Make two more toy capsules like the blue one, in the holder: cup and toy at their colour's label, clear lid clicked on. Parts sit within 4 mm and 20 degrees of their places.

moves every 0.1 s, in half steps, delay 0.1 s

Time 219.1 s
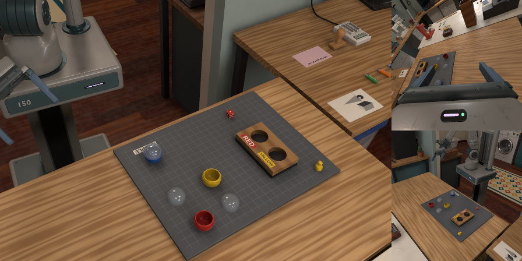C547 R421654398572549450431537437110e390556481

hold
R510502494
R527506484500500500484
R553514481499496502500
R579524487496492505475
R595532496493488506500
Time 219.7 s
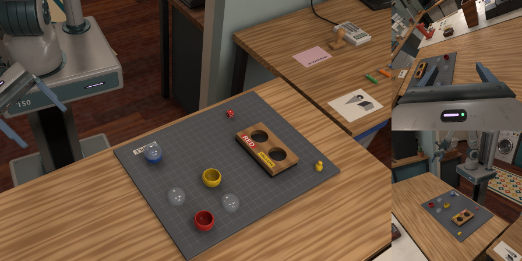C547 R432657394572549452433535435069e392557475

R599534507492486507500
R600536514492484507500
R600536518492482507500
R597538519491482509500
R596540521491480509500
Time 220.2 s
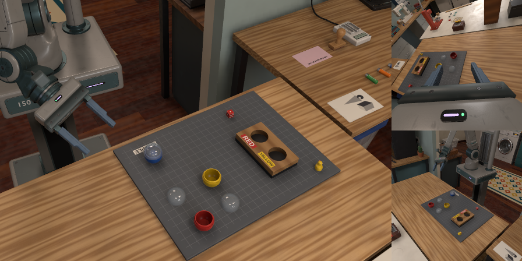C547 R460668398575551459441525423069e402561464

R596540526491480509500
R596542526491480509500
R594542526489480510500
R594542526489480508500
R592544526491482509500
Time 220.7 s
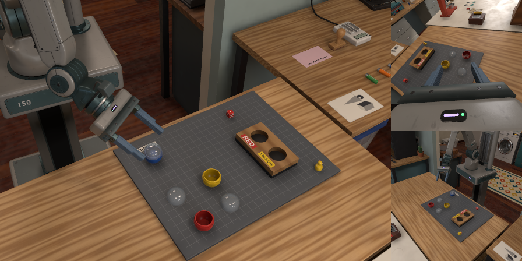C547 R486679405577555469456513411069e416568455

R592546526491482509500
R590550525492482507500
R588552524492484507500
R583554521492486507500
R573556519495488506500
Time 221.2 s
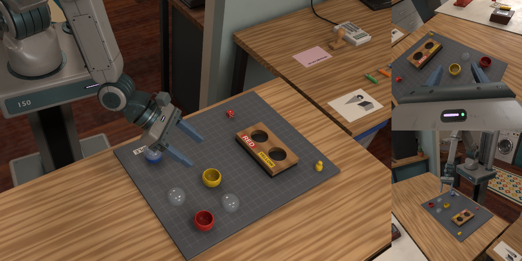C547 R510693411577559477469502405069e435579450

R552550511496492505500
R529540505497496501500
R512526503
R504510500500500500500
R500500500
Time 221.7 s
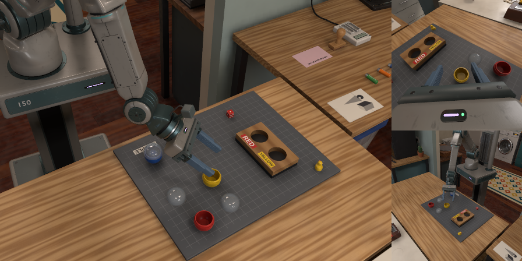C547 R519703413577560479473500404069e444587448

hold
hold
hold
R498518490500500500494
R497538483
R498546486
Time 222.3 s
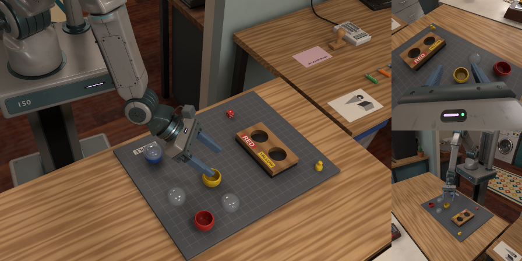C547 R518705412577560479473500404063e445590445

R499540493500500500494
R499528497
R500516500
R500506500
R500502500
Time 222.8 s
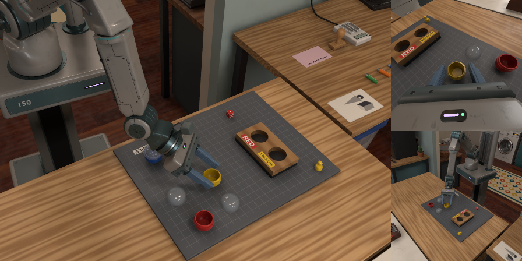C547 R518713410577561479473500404057e448595443

hold
R500500500500500500486
hold
hold
hold
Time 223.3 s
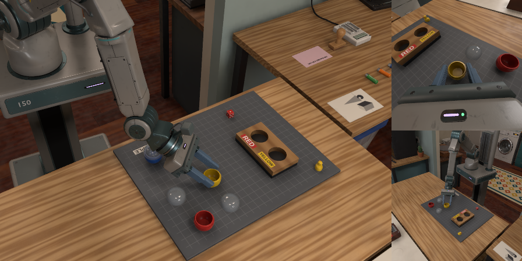C547 R518713410577561479473500404046e448595443

hold
R500498500500500500497
R500498500500500500497
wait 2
R505484503
R518470509
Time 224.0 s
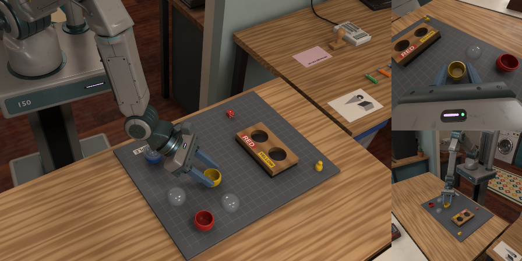C547 R518712410577561479473500404046e448594443

R546464520500496500500
R574466530500494500500
R590470538500494500500
R593476542500492500500
R595482543500492500500
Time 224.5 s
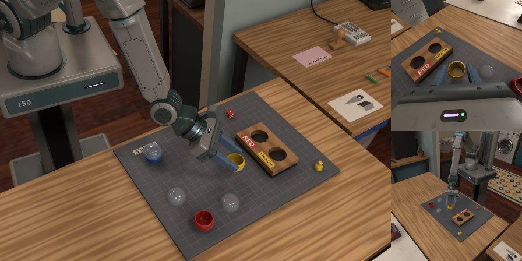C547 R538704419578560483479500402046e452592450

R594488540500492500500
R590494538500492500500
R581500534501494498500
R559506525
R536510517498498499500
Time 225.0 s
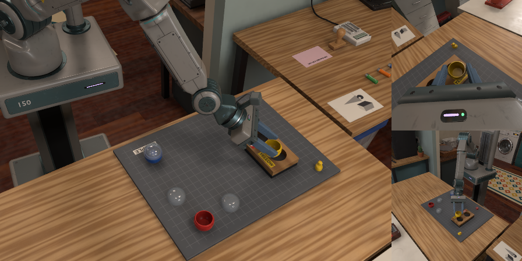C547 R560703428579560488484500401046e461599454

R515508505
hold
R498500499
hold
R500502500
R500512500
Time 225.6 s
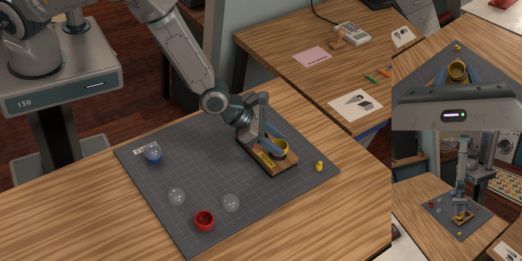C547 R562704429579560488485500401046e462601455

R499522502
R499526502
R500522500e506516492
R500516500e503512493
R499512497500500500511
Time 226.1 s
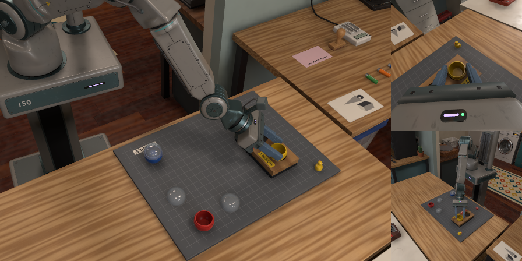C547 R562710429579560488485500401046e464605455

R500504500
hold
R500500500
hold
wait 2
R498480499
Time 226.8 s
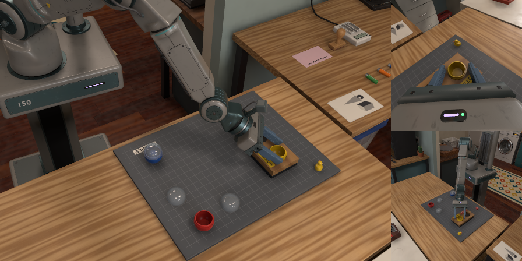C547 R562711429579560488485499401057e465605455

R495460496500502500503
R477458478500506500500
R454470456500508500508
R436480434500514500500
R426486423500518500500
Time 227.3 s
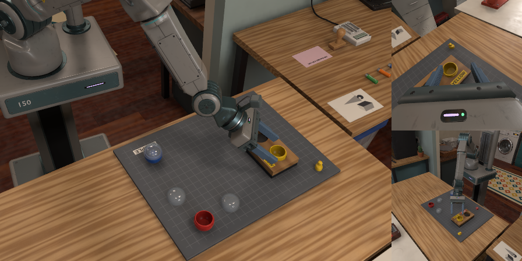C547 R554702420578560482478499402068e458597453

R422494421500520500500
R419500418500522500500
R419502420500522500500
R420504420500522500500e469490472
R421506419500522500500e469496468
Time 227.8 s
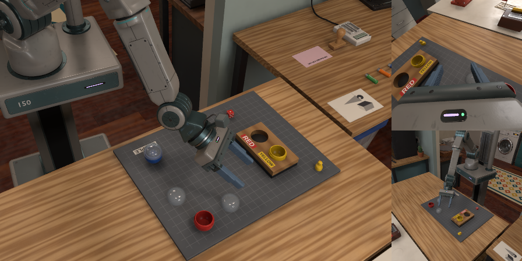C547 R532702399573560467459499409068e450593448

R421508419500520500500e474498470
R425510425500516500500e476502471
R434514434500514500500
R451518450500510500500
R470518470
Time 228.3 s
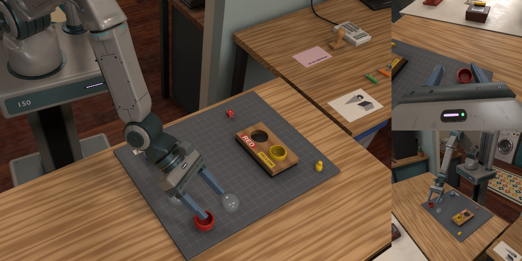C547 R513705380568560457446500416068e444594440

R487510485
R496502494
hold
hold
R502512501500500500495
R502524501
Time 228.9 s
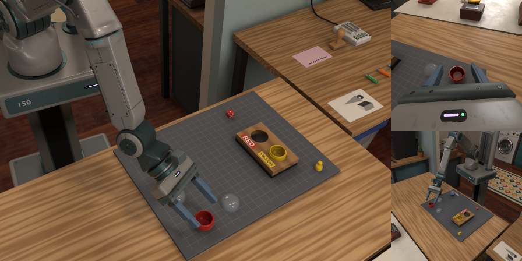C547 R512706378567560457446500416068e444596438

R502530501
R500528500500502500494
R500518500
R500512500
hold
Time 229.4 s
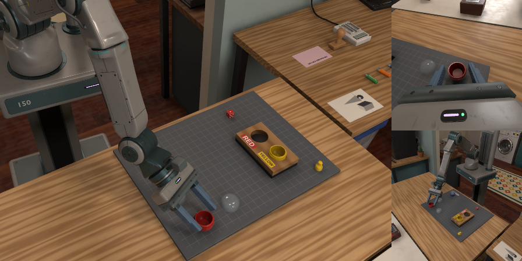C547 R512713378567560456446500416057e447600437

hold
R500500500500500500486
hold
hold
hold
R503482508
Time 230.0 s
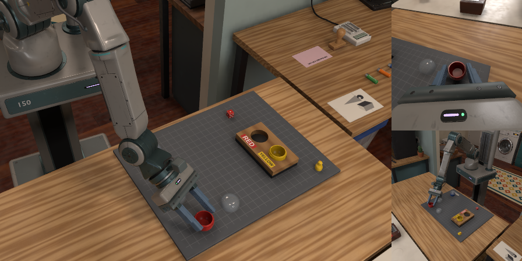C547 R512713378567560456446499416046e447600437

R510464520500498500500
R530458549500492500500
R546464577500486500500
R556472593500482500500
R558478598500478500500
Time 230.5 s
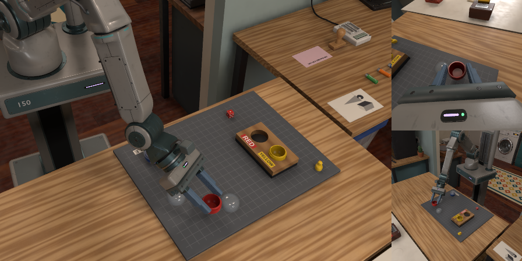C547 R519705390570560461452500412046e448592446

R558484598500476500500
R560490599500476500500
R560492599500476500500
R560494599500476500500
R560496599500478500500
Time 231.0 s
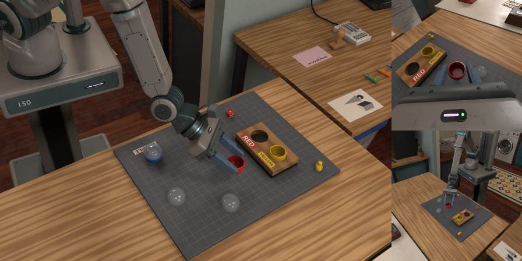C547 R536702417577560477472499404046e453590455

R558500598502478501500
R556504593502480501500e521510521
R549506583501484498500e524514520
R537512562501490498500e524514520
R521514539500496500500e520514518
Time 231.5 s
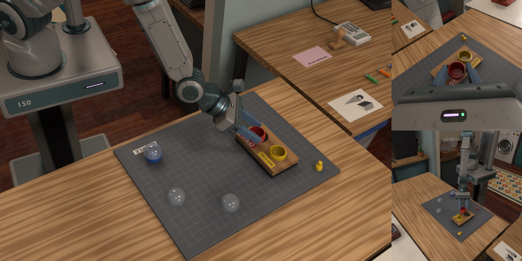C547 R551702442580560491489500401046e459593462

R509508518
hold
hold
hold
hold
R500512500
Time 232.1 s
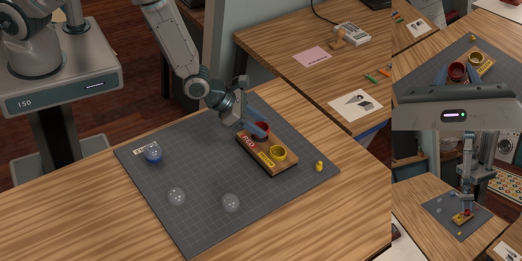C547 R553704445580560492490500400046e461594463

R500522500
R500526500
R500520500
R498516499
R501512498500500500511
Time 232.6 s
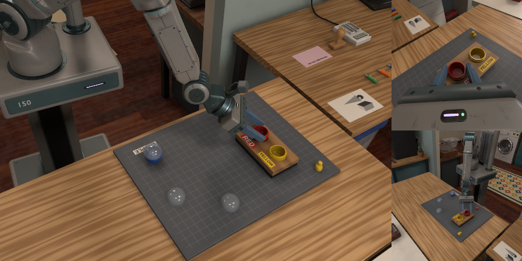C547 R552709445580560492490500400046e464598463

hold
hold
hold
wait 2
R497482501
R495466506500498500497
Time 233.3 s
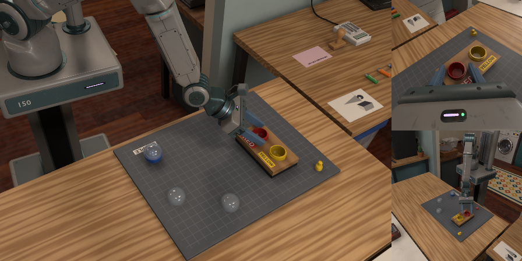C547 R553710445579560492490500400057e463597463

R484462525500488500500
R471472544499476502493
R464482554499468502500
R462490557500466500497
R462498557502464501500
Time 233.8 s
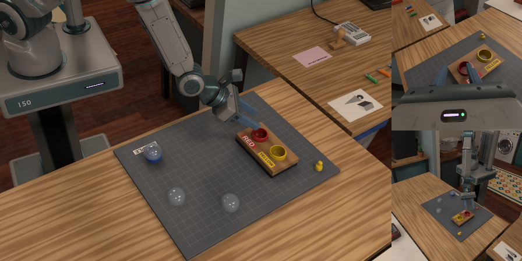C547 R546703455579561506508499400044e456590459

R462504557501464503500
R461510555499466502500
R464514554500470500500
R471518544500480500500
R481520526500490500500
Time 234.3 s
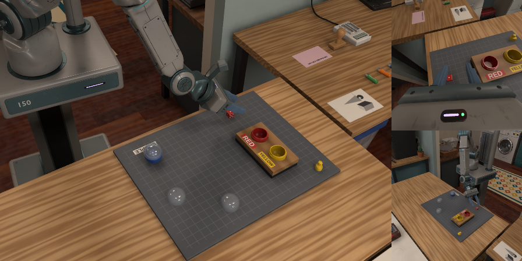C547 R536705470573562529537500407044e453590455

R491514514
hold
hold
hold
R499512502502502501488
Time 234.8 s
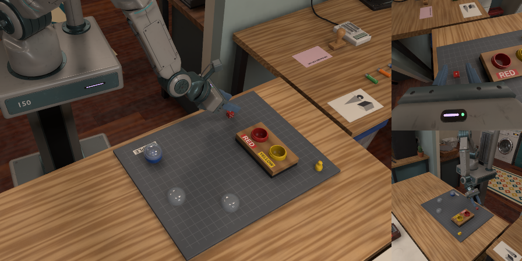C547 R535707472573562531540499408044e454591455

R497524505
R497528505500502500500
R499524502500502500494
R500518500
R500512500e503510493
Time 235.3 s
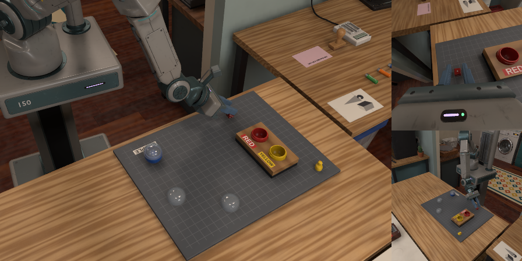C547 R534714473573562530538500408026e457595455

hold
R498502499
hold
R500500500500500500488
hold
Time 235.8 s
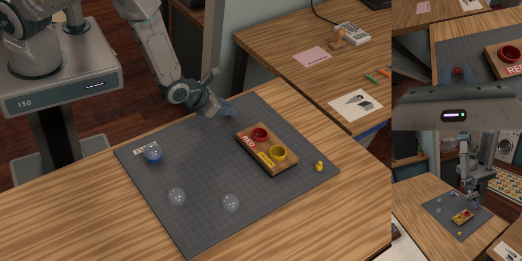C547 R534714473573562530538500408017e458596454

hold
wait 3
R501480498
R504462491500502500500
R519452469500514500500
R537454445500526500500
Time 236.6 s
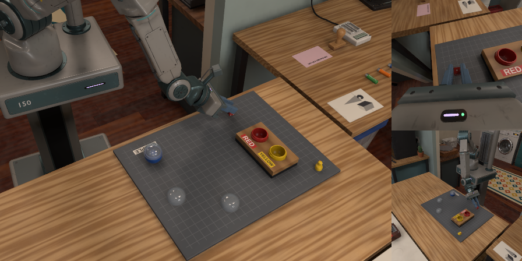C547 R535709471573562529536500407017e454592455

R548462430500532500500
R551470425500534500500
R552480423500534500500
R548490426500530500500
R535502444498520499500
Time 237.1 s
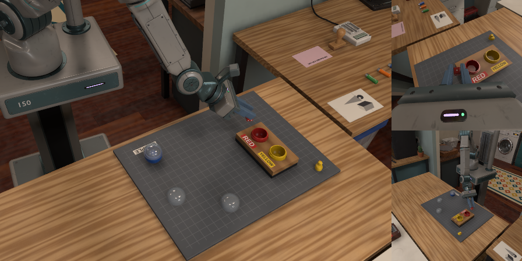C547 R548701452578562506507501400017e455591457

R523510465498510499500
R510510483
hold
R498500499
hold
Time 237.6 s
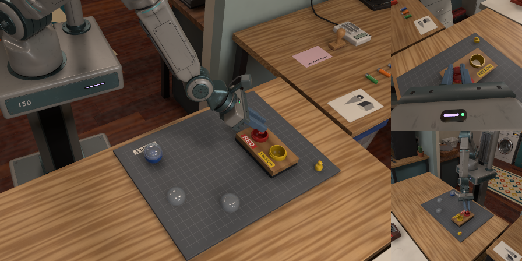C547 R552702445579562501501500400017e457593457

R500502500
R500510500
R498518499
R498522499
R500518500
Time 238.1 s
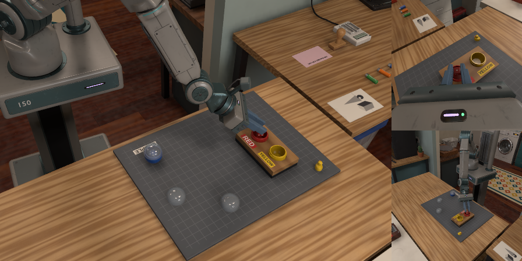C547 R552706445579562501501500400017e459596457

R501512503
R499508502
hold
R500500500500500500510
R500498500500500500503
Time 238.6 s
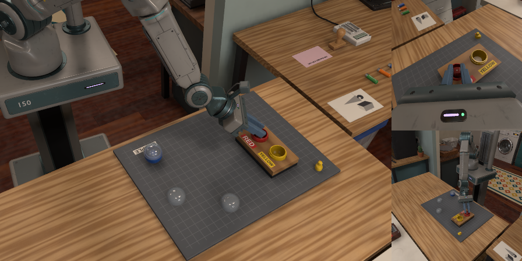C547 R552708445579562501501500400017e460597457

hold
hold
hold
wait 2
R514490493
R532482484500502500500
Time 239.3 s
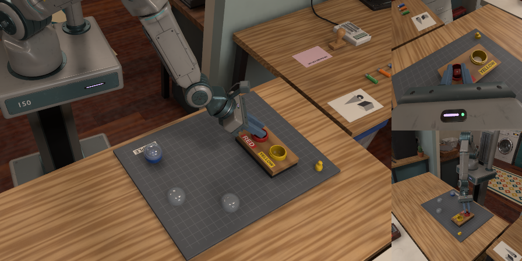C547 R554707445579562501501500400020e460597456

R550478473499512502500
R560482466501522503508
R559488468501530503500
R548494469500534504508e546514577
R538496476500536504500e549516594
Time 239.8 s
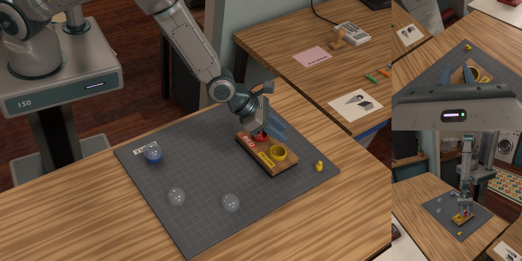C547 R568703437576564485480500402036e467600465

R533498478501538503505e545524596
R530500479501538503500e543534597
R528498478500538504503e539540591
R527498480500538504500
R525500479501538503500
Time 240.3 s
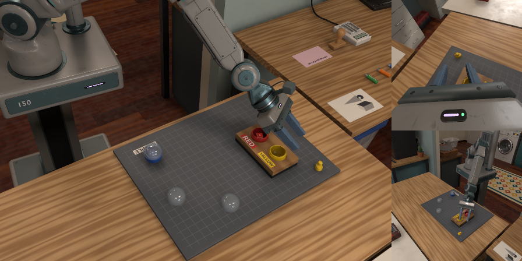C547 R576702432564566462449500414044e477609487

R525504481501536503500
R526504481501536503500
R528504478501536503500
R529506476501536503500
R531508477501534503500
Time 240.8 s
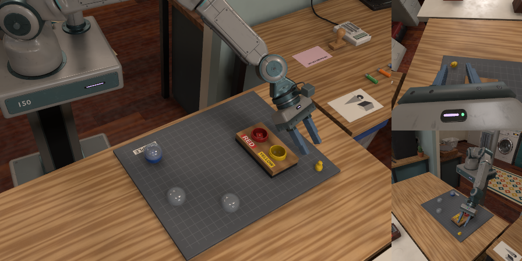C547 R584703426547569444423500436044e483626492

R533512478501530503500e514594451
R526516481500520500500e510588445
R519514483501510498500
R511506492
R505500498
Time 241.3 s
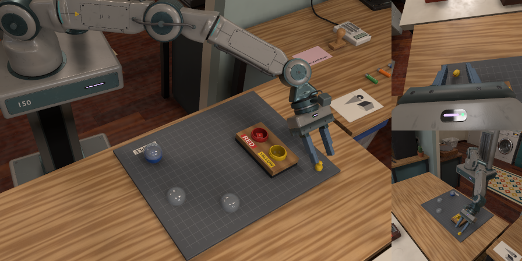C547 R590707422537570438414500449044e486646481

hold
hold
R502510505498500499484
R502520510
R502526510e497518496
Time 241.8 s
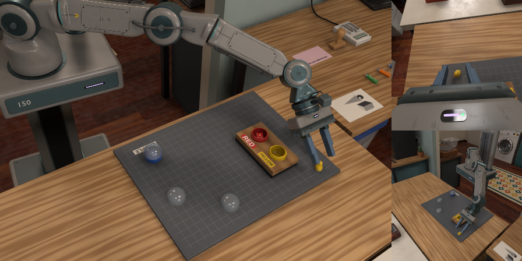C547 R590710423537569438414500449028e486648481

R502522505500498500494e502516492
R500516500e500512496
R502510501e498510495
hold
R500500500
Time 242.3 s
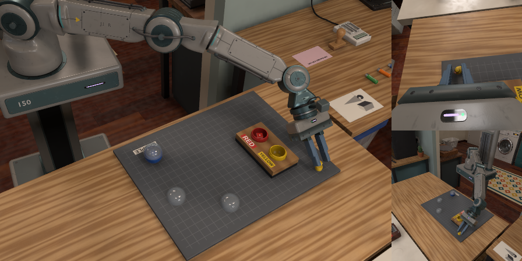C547 R591714424537569438414500448022e485651480

hold
R500500500500500500487
hold
hold
hold
R498500499500500500497
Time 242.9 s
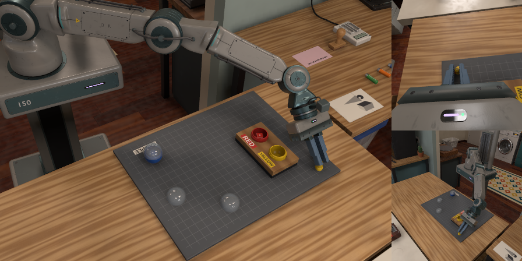C547 R591714424537569438414500448012e485651480

hold
hold
R497484501
R496468503
R487462505500492500500e494414504
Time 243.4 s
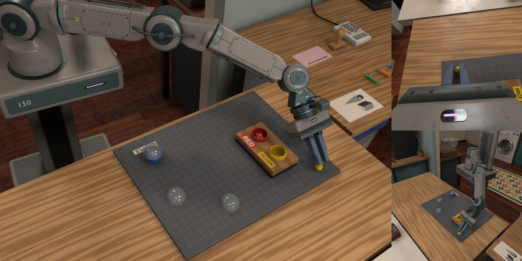C547 R590710424538569438414500448012e485647480

R472468509500486500500e486382502
R463468513500480500500
R453472515500474500500
R444476516500470500500
R435480516500468500500
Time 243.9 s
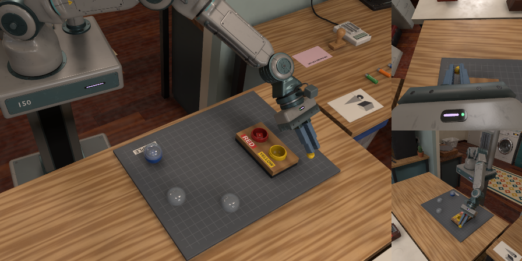C547 R580702427550568447427500432012e480616484

R433486515499468502500
R435496516501470503500
R439502513502476501500
R454508509502486501500
R472512507500494500500
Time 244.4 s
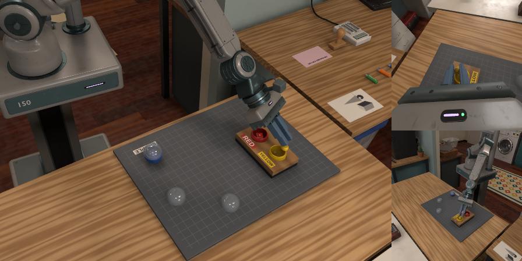C547 R564700431561569460445500416012e475604497

R487510500
hold
R500500500
hold
R500504500
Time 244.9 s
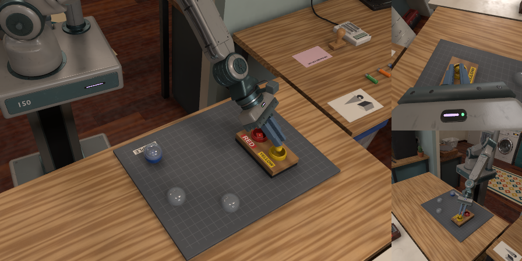C547 R562702431561569461446500416012e475606499

R500512496
R500522491
R499526493
R500522496
R501514498
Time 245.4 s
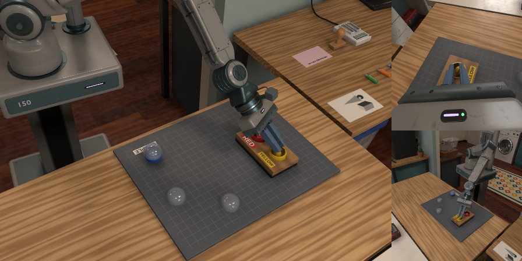C547 R562707429561569460446500416012e478610500

R498508499
hold
R500500500500500500503
hold
hold
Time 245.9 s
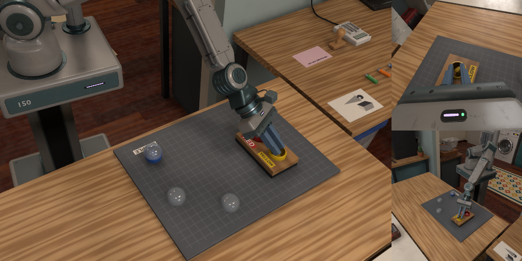C547 R562708429561569461446500416015e478611500

hold
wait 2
R500496500
R499492502500500500497
hold
R498494499
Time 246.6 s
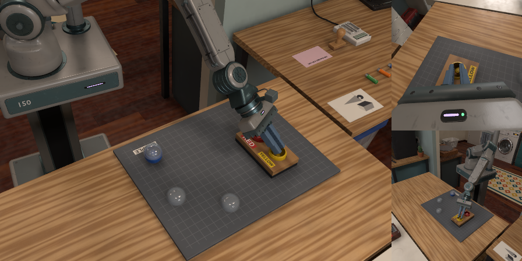C547 R562707429561569460446500416012e478610500

R494488493
R485480484500500500524
R463480461499496497500
R444482436498494495540
R433488422496492494500
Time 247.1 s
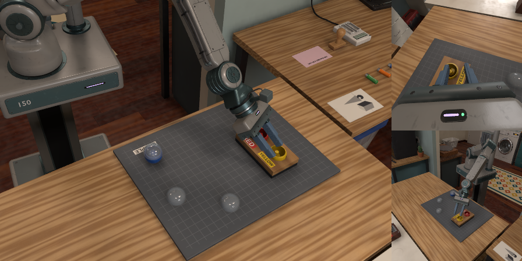C547 R555703421563567461448500415066e477608499

R431494421494490493500
R429500420495488491500
R431504421495488491500
R435510423497492492500
R443514433496494494500
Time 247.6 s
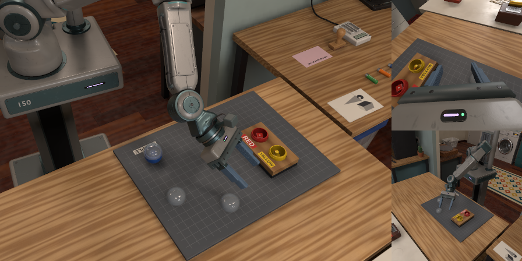C547 R537703400571561465456500410069e478611487

R456518453497496496500
R472518469
R489512486
hold
hold
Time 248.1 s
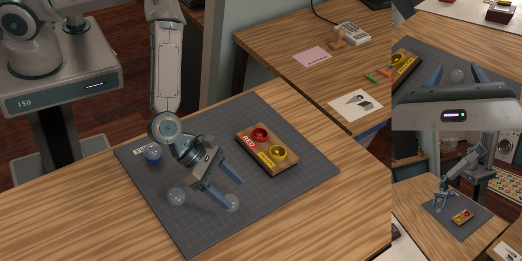C547 R530707393573560466458500409069e478615480

hold
R496516503500498500496
R495534506e513532501
R496542505e513536500
R498538504500500500494e510530498
R498526499
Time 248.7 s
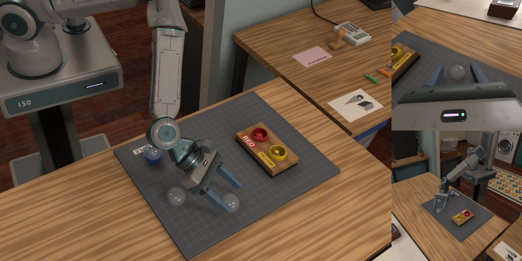C547 R530713394573560467459500409059e481621479

R500516500
R500508500
hold
R500500500
R500498500500500500484
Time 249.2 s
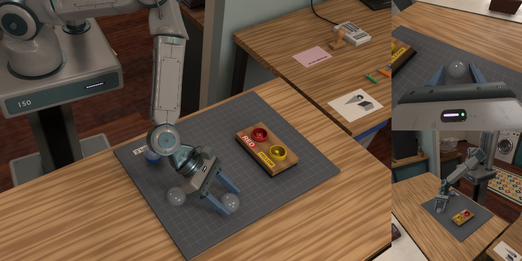C547 R529717394573560467459500409059e481623479

hold
hold
hold
hold
hold
R503486508500500500497
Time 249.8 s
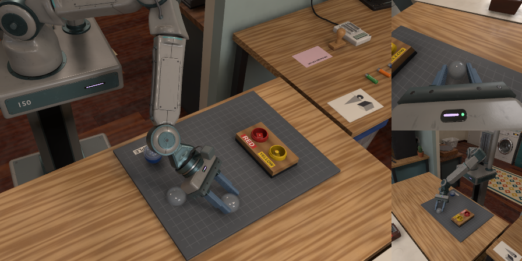C547 R529717394573560467459500409046e481623479

R507470519
R519462544500496500500
R529464569500492500500e495466553
R539470587500488500500e495470562
R541474592500486500500e492470558
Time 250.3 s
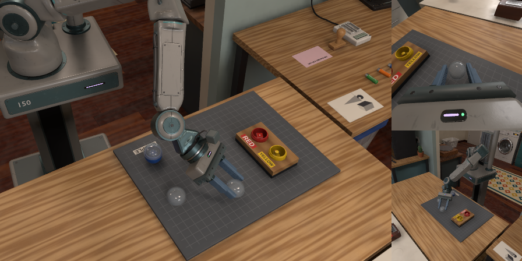C547 R534709405574560469462500407045e480614490

R541478592500486500500e490472555
R541480592500486500500e488476554
R542484595500486500500e489480552
R541488592500486500500e490484550
R537494586500488500500e490490549
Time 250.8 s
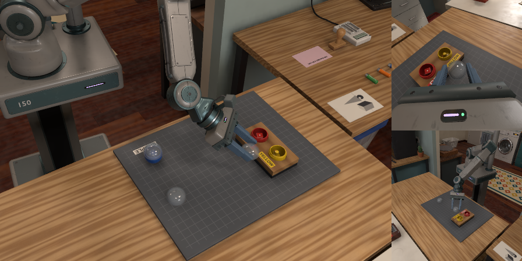C547 R546703430578559479475499403045e477608504

R535498576500490500500e492496540
R525504556500494500500e495500529
R515508534e500506518
R506508516e502506510
Re501504503
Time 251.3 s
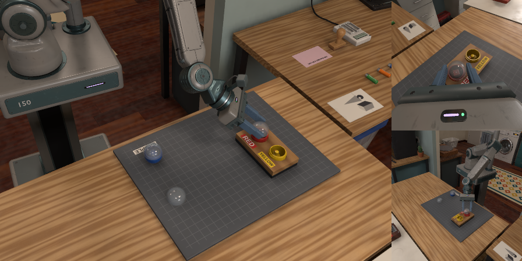C547 R553704446579560484481499402046e476608512

R500500500500500500506
hold
hold
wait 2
R501506498
R501510498
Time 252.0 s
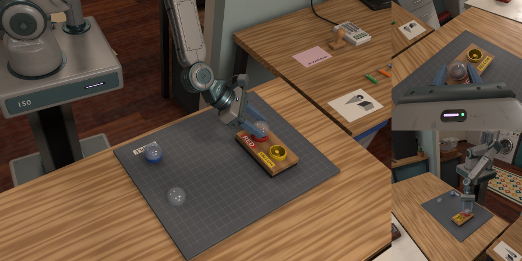C547 R553704446579560484481499402048e476609511

R501512498
R499510497500500500490
R498508499
R500508500
R502514501
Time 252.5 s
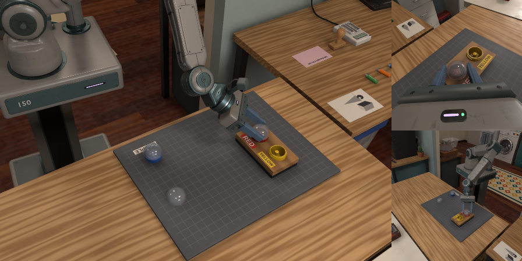C547 R553707446579560484481499402048e477611511

R503522499
R503528499
R503534499
R504534500
R503532499
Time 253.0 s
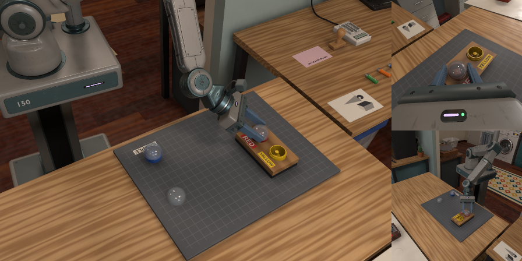C547 R553708446581557484481500402048e478613511

R502520501
R500506500501500507504
R499496502e495488502
R497488501
hold
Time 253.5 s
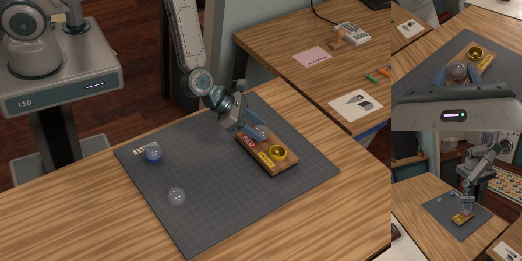C547 R553707446579559484481499402048e477611511

R498494499
hold
R500498500
hold
hold
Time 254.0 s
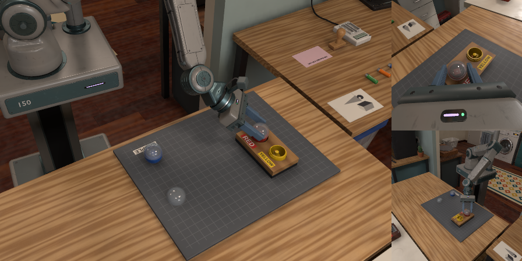C547 R553706446579559484481499402048e476610511

hold
R500504500
R500508500
hold
R500504500500500500510
R500502500
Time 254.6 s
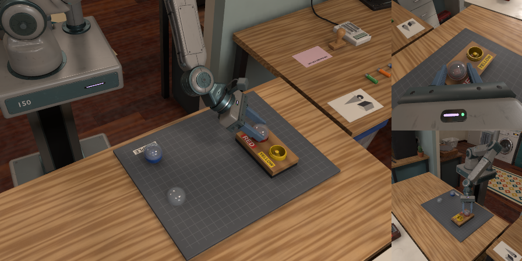C547 R553707446579559484481499402048e477611511

hold
hold
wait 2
R496480498
R490462493500500500505
R467458471
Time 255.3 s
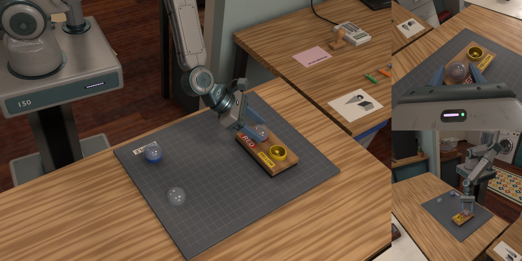C547 R553704445579559484481499402058e475607511

R442468449500500500507e489470473
R425482434502502501500e493480463
R419492429e497488454
R415498427e501494447
R416502425500502500500e502500444
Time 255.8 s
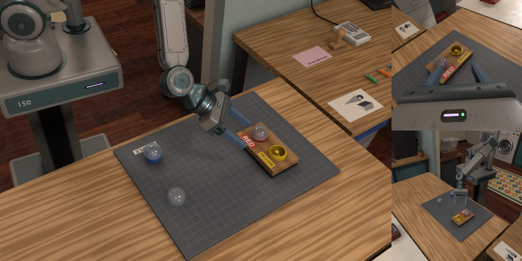C547 R535699430578560484480500402070e474602500

R417506428e505506438
R418510426500502500500e505510434
R416512425e503516428
R418516426e502522426
R422518430500502500500e499524427
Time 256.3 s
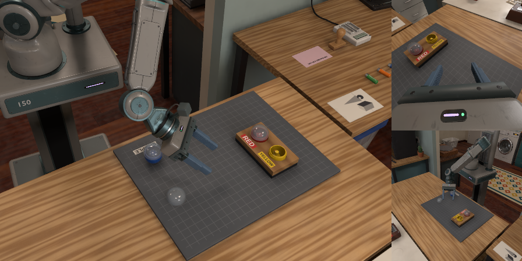C547 R512701410578560482478500402070e474606482

R430520438e499526431
R447522453e500526445
R467520471e500522462
R486512487
hold
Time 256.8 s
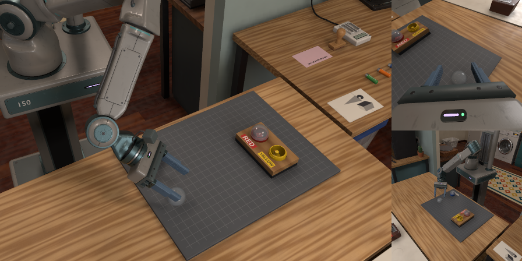C547 R498706397578560482477500403070e474611469

hold
hold
R494518504499500502495
R488536506
R491542505
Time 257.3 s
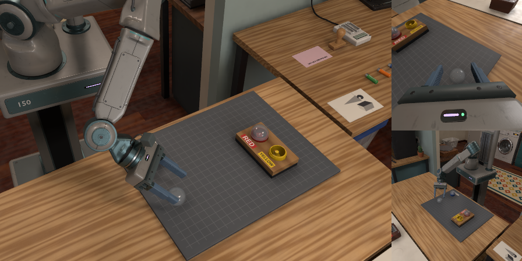C547 R496710398577561482478499403065e475614468

R495538502500502500494e511532492
R498528499e509526495
R500518500e504516495
Re501506498
hold
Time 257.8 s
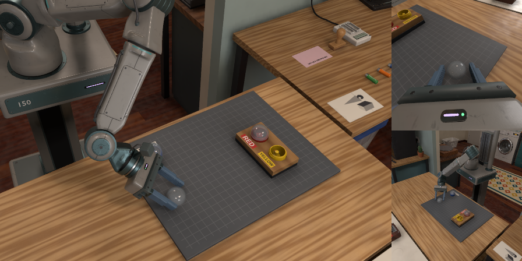C547 R496717398577561481477499403059e477619466

R499500502500500500484
R500500500
R500500500
hold
hold
R500500500500500500496
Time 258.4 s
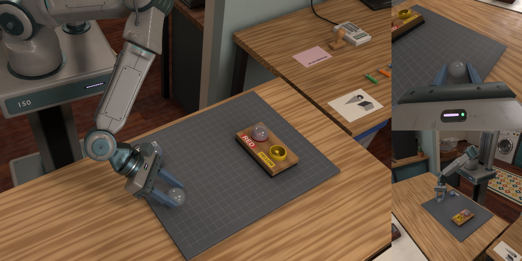C547 R496717398577561481477499403046e477619466

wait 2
R504480502
R511460505
R537452520500502500500e497458545
R569456532500504500500e502460567
R590464543500504500500e503466574
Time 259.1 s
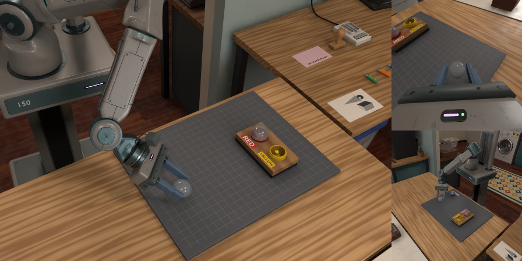C547 R504708402577561480475499403045e476611475

R596474545500506500500e502474572
R597482548500506500500e501482569
R599486549500506500500e502490565
R601488548500508500500e501494558
R601490548500508500500e503500550
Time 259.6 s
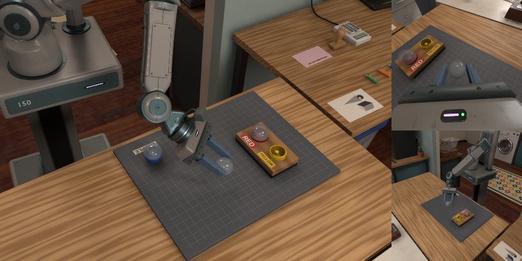C547 R531703415576561476470500405045e476607492

R599494547500506500500e504508544
R598498546500506500500e505514536
R594502544500506500500e507518528
R587504541e509520522
R564510533500502500500e511524514
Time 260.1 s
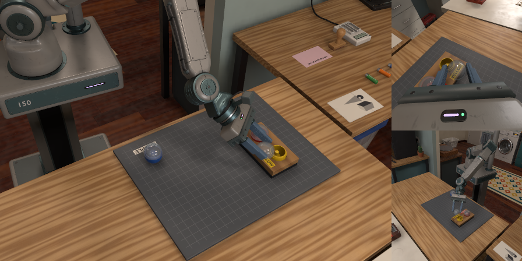C547 R557702427574561472465500406045e478610501

R540514519e508520506
R518510509e505512503
Re502504501
hold
hold
hold
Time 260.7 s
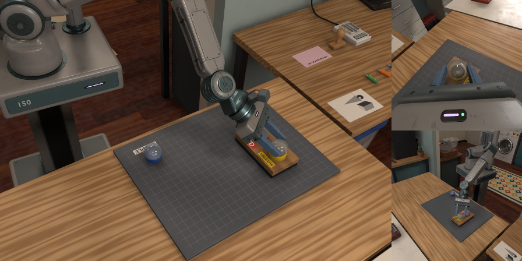C547 R563705430574561472465500406048e479613502

hold
R500504500
R501510498
R501512498
R500510500498502499490
R500508500
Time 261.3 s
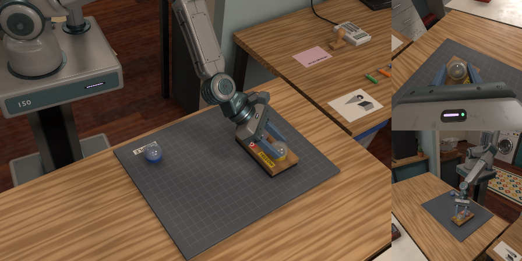C547 R563707429574561471464499407049e480615502

R500508500500500500500
R501514498
R500522500
R501528498
R503534499
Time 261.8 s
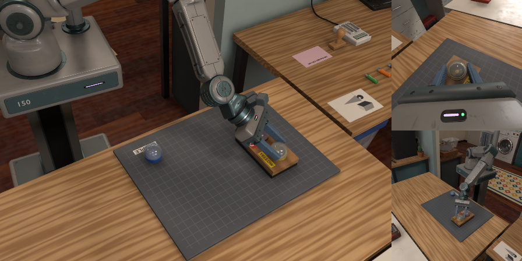C547 R563708429575559471464500407049e481618503

hold
R503530499
R500516500
R497502501502500505504
R497492501
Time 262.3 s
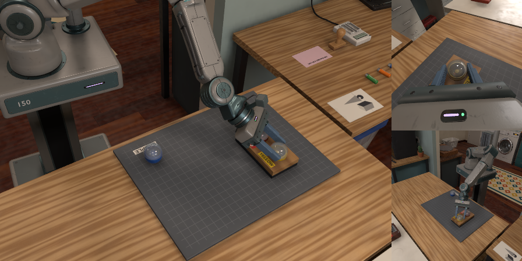C547 R563708429575560471464499407049e481617503

R497484501
R498482499
hold
R500500500
hold
hold
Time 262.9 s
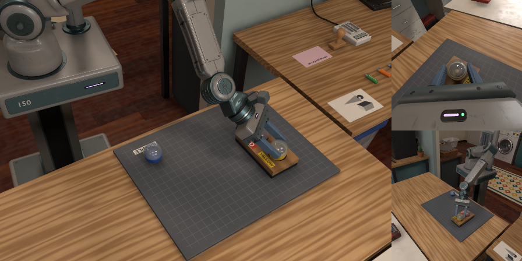C547 R563706430574561471464500407049e479614502

hold
R500506500
R502512501
R502512501
R499506502500500500510
R497502501500500500509
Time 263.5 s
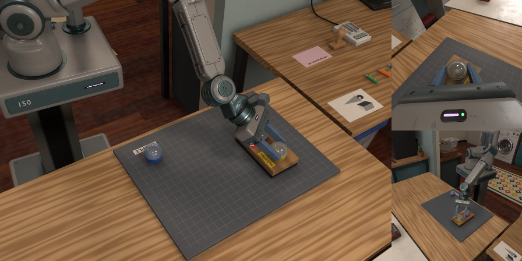C547 R563708430574561471464499407059e480616502

hold
hold
hold
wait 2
R497480501
R491460505500500500516
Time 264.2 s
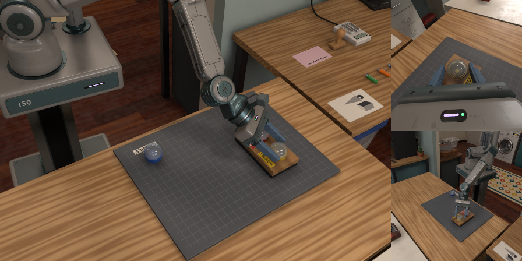C547 R563707430574561471464499407058e480615502

R475436510
R462424515500500500508e462428520
R453424520e457426522
R450438521e458434520
R458464513e468458516
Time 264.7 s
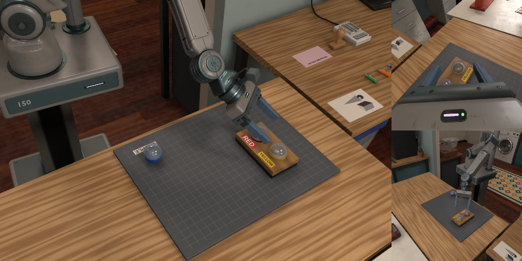C547 R553689434574560471464499407080e470597507

R471488511e483482512
R487498505e495494506
hold
R500500500
hold
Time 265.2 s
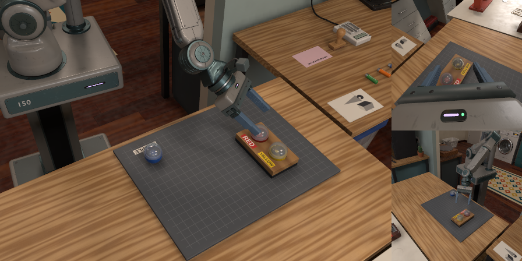C547 R549687435574561471464499407080e468595509

hold
hold
hold
hold
hold
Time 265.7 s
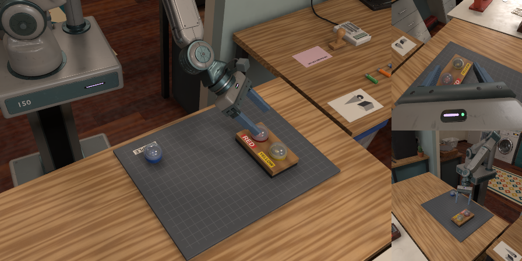C547 R549687435574561471464499407080e468595509

hold
hold
hold
hold
hold
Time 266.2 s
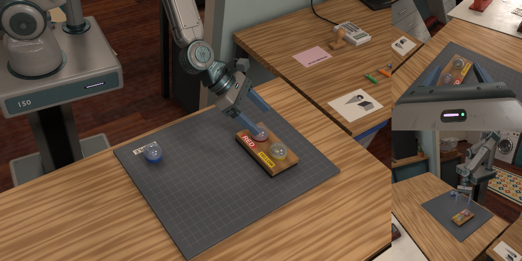C547 R549687435574561471464499407080e468595509

done
